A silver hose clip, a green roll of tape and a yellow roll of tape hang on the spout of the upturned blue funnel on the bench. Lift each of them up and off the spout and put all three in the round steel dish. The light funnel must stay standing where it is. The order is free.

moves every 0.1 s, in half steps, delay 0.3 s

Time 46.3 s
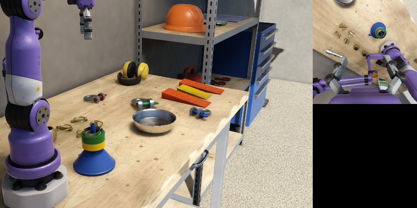C521 R461541482500600500529500404082

hold
R502508493500496500500
R504522482500492500494
R507542468500484500500
R512560453500476500494
R514576446500472500500
R512584445500468500494
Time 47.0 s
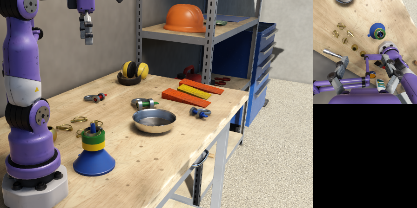C521 R461545479500600500534500406076

R511590449500468500500
R511594453500468500495
R511592460500468500500
R509590467497468499500
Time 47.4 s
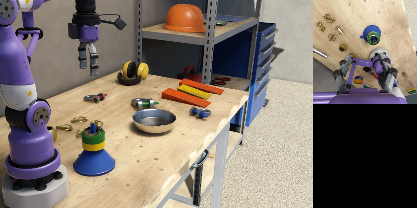C521 R464563467500600500554500416065

R506576476497474499500
R503554486499482498500
R502530493499490498500
hold
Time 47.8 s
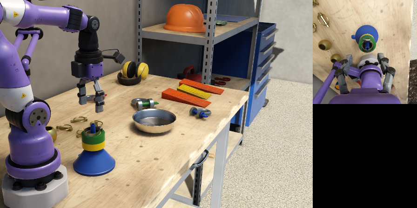C521 R466584459499600500572501431061

R500500500
hold
hold
R500504500
R500512500
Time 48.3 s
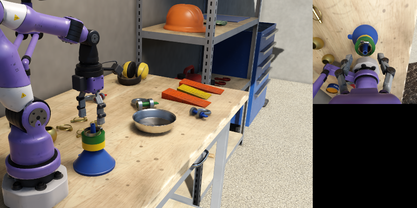C521 R466589457500600500576500436061

R500522500
R500528500
R500528500
R500522500
R500512500
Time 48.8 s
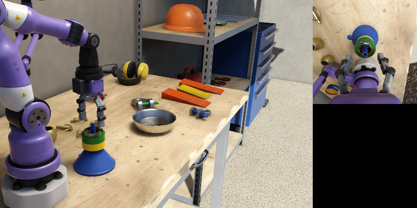C521 R466592457500600500576500436061

R500504500
hold
R500500500500500500474
hold
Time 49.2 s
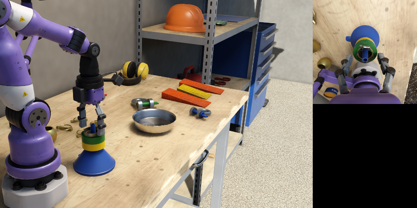C521 R466597457500600500576500436061

hold
hold
hold
hold
hold
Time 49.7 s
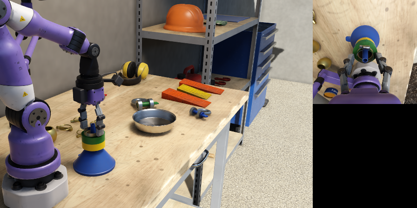C521 R466597457500600500576500436044

R500500500500500500493
R500500500500500500504
hold
hold
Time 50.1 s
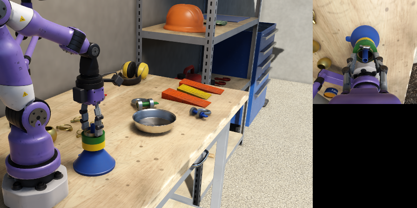C521 R466597457500600500576500436041

hold
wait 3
R500484500
R501466504
R510454516
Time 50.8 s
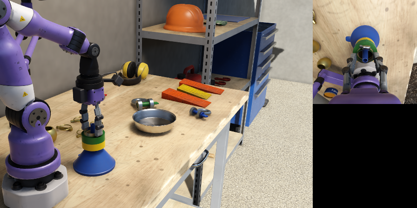C521 R466597457500600500576500436041

R521450533500498500500
R535466555
R549486576
R553500585502498499500
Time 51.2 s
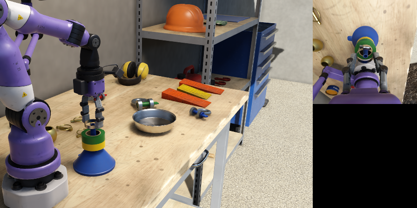C521 R467590459500600500576500436041

R553508587
R555514584502498499500
R555520584502498499500
R553526585502498499500
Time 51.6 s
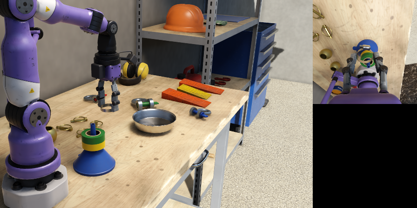C521 R477586474500600499577500437041

R552532583
R551540579503498497500
R547548576503496497500
R542556568
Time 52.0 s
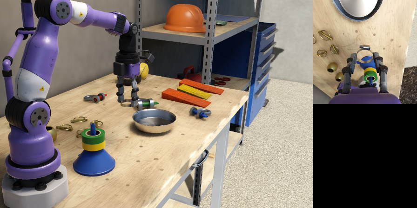C521 R489590493499600499578500438041

R536560557502498499500
R525550538
R514536520
R506520511
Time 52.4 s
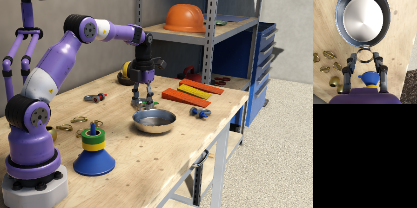C521 R499600509500600499579500439041

hold
hold
hold
R500510500
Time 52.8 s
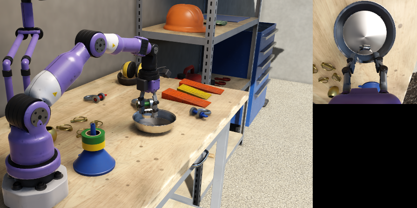C521 R503608515500600500580500440041

R499522498
R499532498
R501536497
R501534497
R499526498500500500510
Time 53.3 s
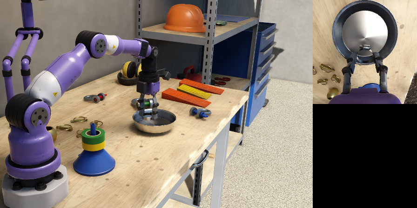C521 R502611515500600500580500440041

hold
R500502500
hold
hold
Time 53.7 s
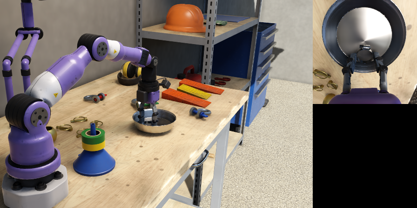C521 R502618514500600500580500440041

hold
hold
hold
R500484500
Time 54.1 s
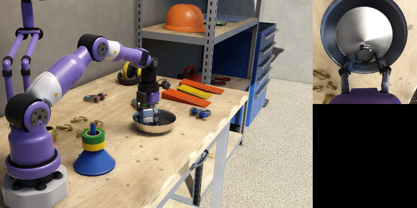C521 R502618514500600500580500440051

R500464500500496500500
R496442495502486499503
R491428488504474499505
R484426474504468499500
R475432460503466497507
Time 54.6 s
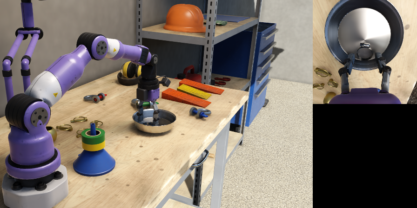C521 R502614514500600500580500441051

R469442450506464498500
R463454441506464498503
R459464434504464499500
R456472433504464500503
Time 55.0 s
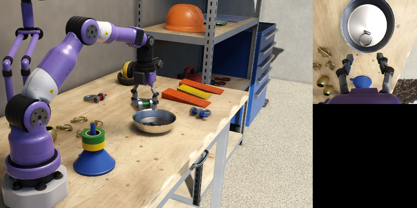C521 R499598509502600504592500460059

R455480431504464500500
R454486427503464501503
R456492427503464501500
R454496427504464500503
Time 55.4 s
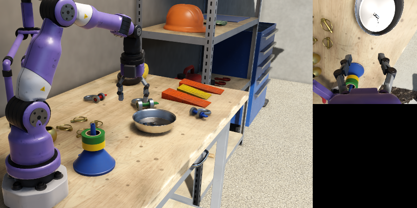C521 R490590495502600509599500487065

R454500427503464503500
R454506427503464503503
R454510427503464503500
R457512430503466503500
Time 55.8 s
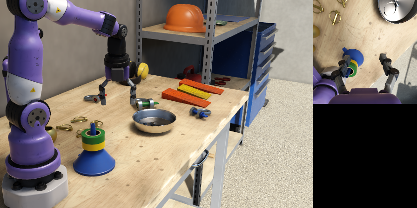C521 R480587479499599514599499515070

R465512447501472504500
R476510464501480502500
R489506481
hold
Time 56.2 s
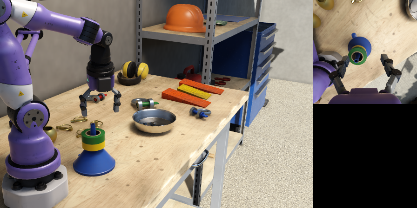C521 R470589463494598517591499540073

hold
hold
R500510500499498503500
R500524500
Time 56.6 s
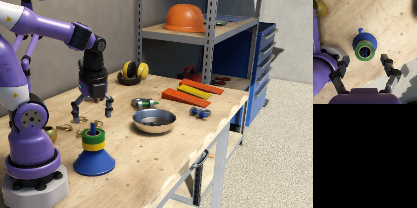C521 R467590458491598517587499548073

R502538499
R502546499
R500540500
R499526498
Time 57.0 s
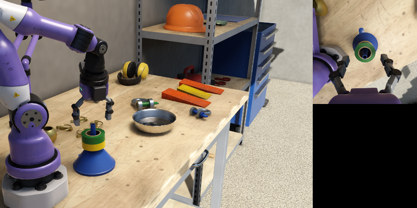C521 R467593458490598516587501549073

R499514498
R500504500
hold
R500498500500500500482
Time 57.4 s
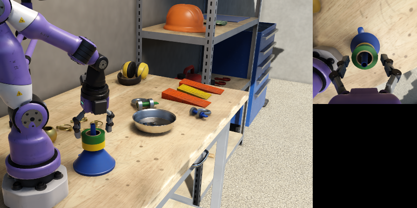C521 R467601458490598516587501549073

hold
hold
hold
hold
hold
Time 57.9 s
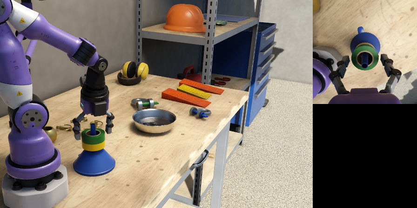C521 R467602458490598516587501549073

hold
hold
R500502500500500500494
hold
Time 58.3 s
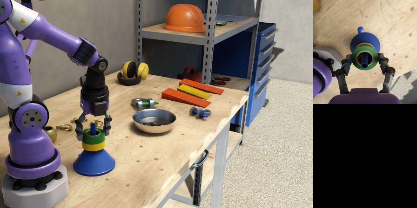C521 R467602458490598516587501549060

hold
R500484500
R500466500501502497500
R503448501
R505436509500504500500
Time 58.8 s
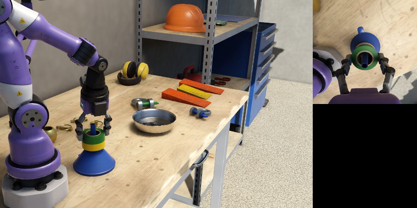C521 R467602458490598516587501549060

R521446533501516502500
R539466560501528502500
R549482576500534500500
R551494581502536499500
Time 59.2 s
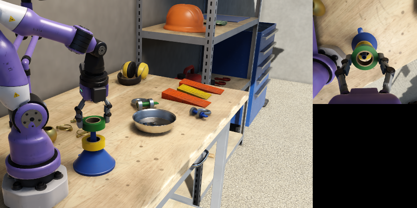C521 R468591458492598517588499547060

R554502582502538499500
R554508582502538499500
R552510583504536499500
R551514581504536499500
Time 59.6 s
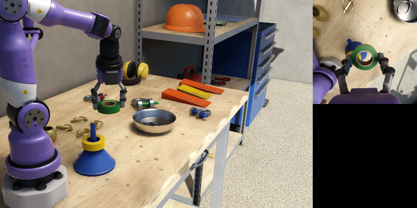C521 R477586474495598518597500525060

R553518581502536499500
R553520581501536497500
R551524579501538497500
R550530578502538499500
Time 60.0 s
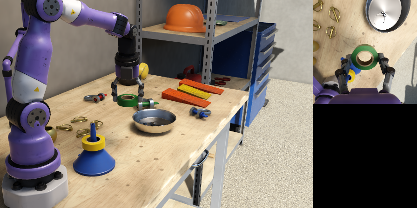C521 R489588492500598518600501497060

R550536578504536499500
R549542574504536499500
R545548569501536497500
R539552558501532497500
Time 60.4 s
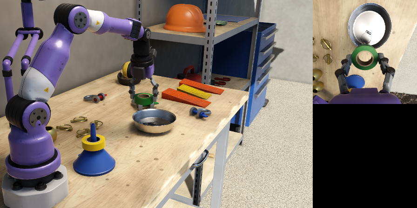C521 R500593509505598517595500470060

R526548542502524499500
R515536524502518499500
R507520512
hold
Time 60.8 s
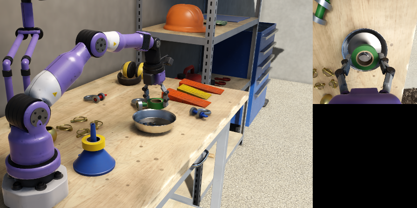C521 R510604524510598515584500446060

hold
hold
R500510500
R500522500
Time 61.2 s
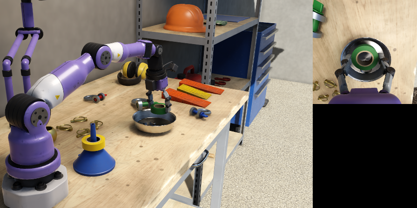C521 R512608527512598515580500440060

R500532500
R500536500
R500532500
R500524500500500500510
R499514498500500500509
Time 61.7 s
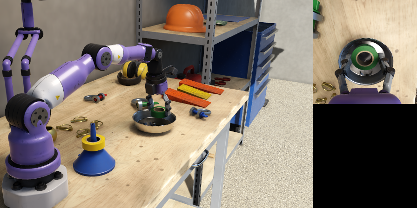C521 R512613527512598515580500440060

hold
hold
hold
hold
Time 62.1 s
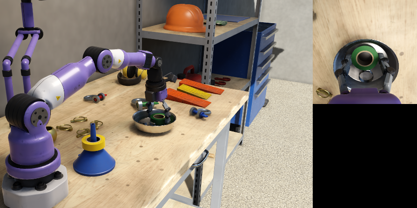C521 R512618527512598515580500440060

hold
hold
R500484500
R500464500
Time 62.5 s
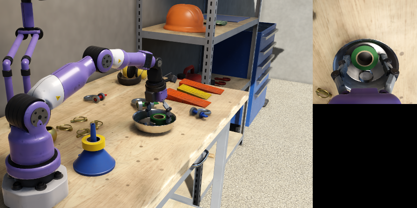C521 R512618527512598515580500440069

R495440493499500503500
R487422481497500503500
R475420462495500504500
R465428445495500504503
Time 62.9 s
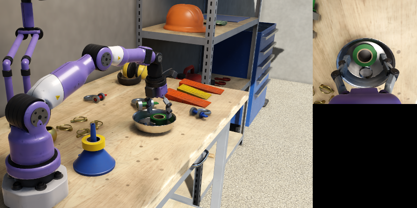C521 R512613526511598515580500440069

R455442429495500504503
R448454421493500505500
R446466418493502505500
R445476414493502505500
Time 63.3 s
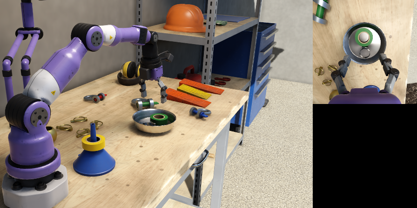C521 R505596517509599513580500440069

R444482412493500505500
R444488412493500505500
R442494411491500505500
R442500411492500507500
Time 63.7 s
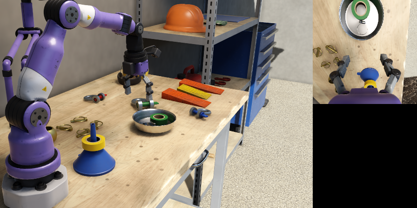C521 R493589499507599509580500439072

R442504413494500507500
R442506413493500505503
R445510414491500505500
R450514422
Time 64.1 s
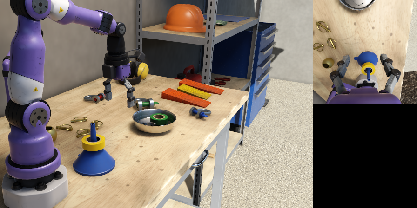C521 R481587479503600506580501440072

R461512442495500504500
R475508460495500504500
R488504479
hold
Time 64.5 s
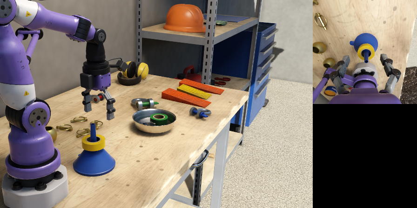C521 R469590462501600502580500440074

hold
hold
hold
hold
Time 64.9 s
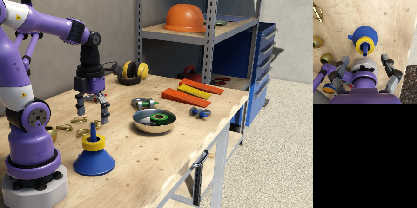C521 R467590458500600501580500440075

R500510500
R500524500
R498536501
R498546501
R499550498
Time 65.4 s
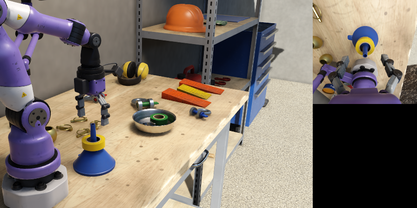C521 R467592458500600500580500440075

R499548498
R500538500499500498500
R500524500
R500512500500500500500
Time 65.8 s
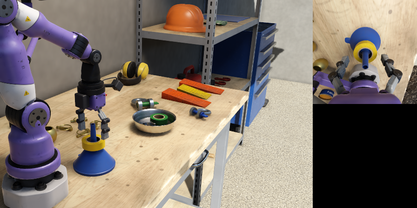C521 R467603458500600500580500440075

hold
hold
R500500500500500500480
R500500500
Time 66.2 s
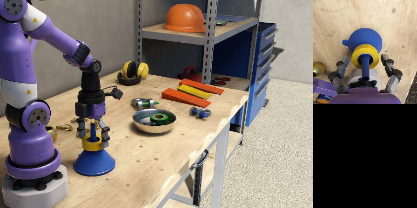C521 R467607458500600500580500440075

hold
hold
hold
hold
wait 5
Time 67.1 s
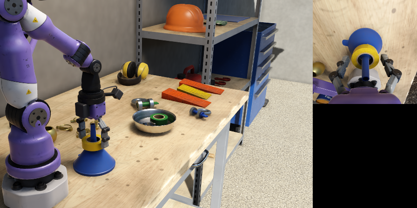C521 R467607458500600500580500440068

R500500500500500500494
hold
hold
R500492500
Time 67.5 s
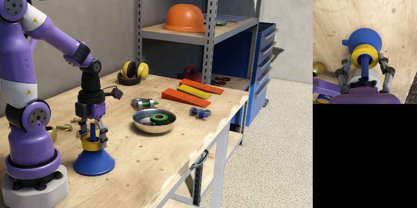C521 R467607458500600500580500440060

R500484500
R500488500
hold
hold
hold
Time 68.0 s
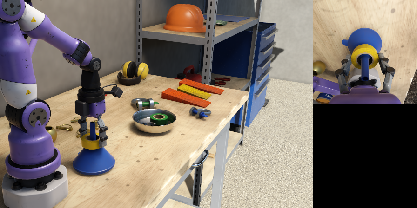C521 R467605458500600500580500440060

hold
hold
R500484500
R499466498
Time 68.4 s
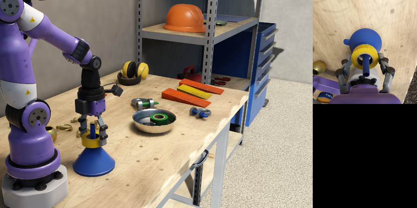C521 R467605458500600500580500440060

R501448497
R503436501
R510436516
R523446534
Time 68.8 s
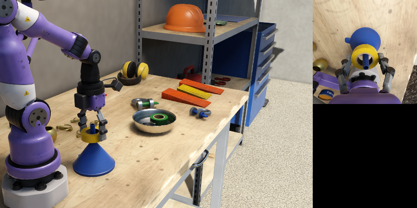C521 R467600458500600500580500440060

R539468558
R548488578
R553502585
R553510585
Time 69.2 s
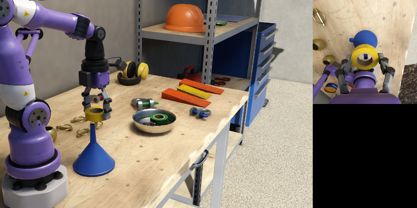C521 R470587463500600499580500440060

R553516585
R552520583
R551526581
R551532581
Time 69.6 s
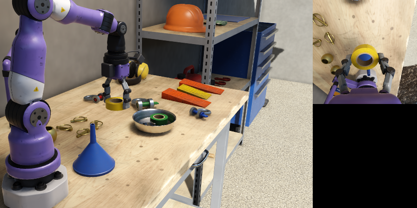C521 R482588481499600499580500440060

R551540579
R547546574
R541554566
R533558554
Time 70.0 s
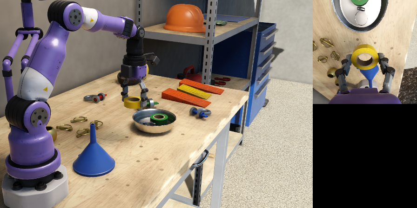C521 R493594499499600499580500440060

R523550539
R514536520
R505520509
R501506504502500499500
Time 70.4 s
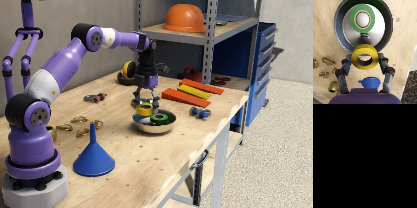C521 R501605512499600499580500440060

hold
hold
R500508500
R500516500
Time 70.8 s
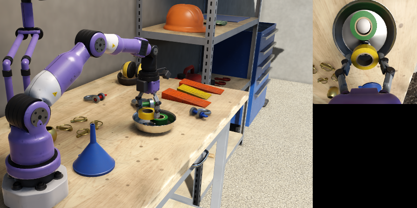C521 R502609514500600500580500440060

R500522500
R502524499
R502522499
R500518500500500500510
R500510500500500500509
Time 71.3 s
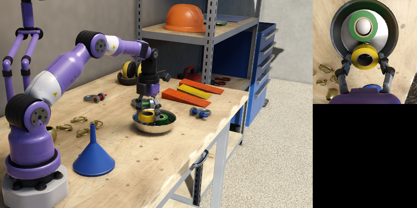C521 R502612514500600500580500440060

hold
R500498500
hold
hold
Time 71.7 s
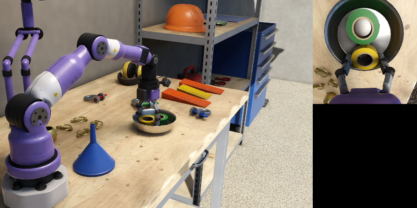C521 R503616514500600500580500440060

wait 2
R500486500
R500470500500500500503
R500450500
R500432500500500500509
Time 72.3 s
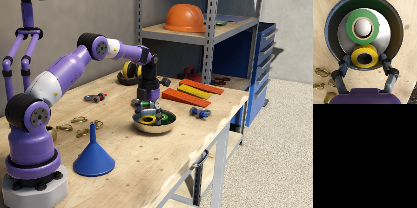C521 R503616514500600500580500440069

R500424500
R500428500498500501512
R500444500
R500464500500500500500
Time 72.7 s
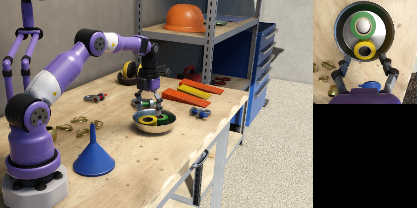C521 R503605514500600500580500440070

R500484500
R500496500
hold
hold
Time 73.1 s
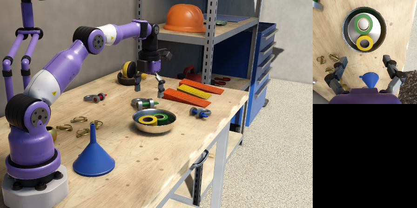C521 R503592514500600500580500440082

hold
hold
hold
hold
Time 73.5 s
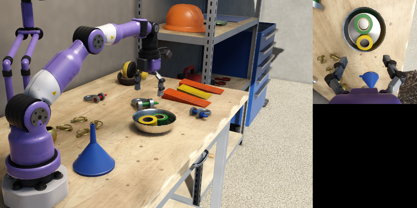C521 R503592514500600500580500440082

hold
hold
hold
hold
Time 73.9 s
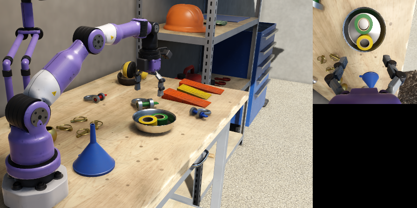C521 R503592514500600500580500440082

done
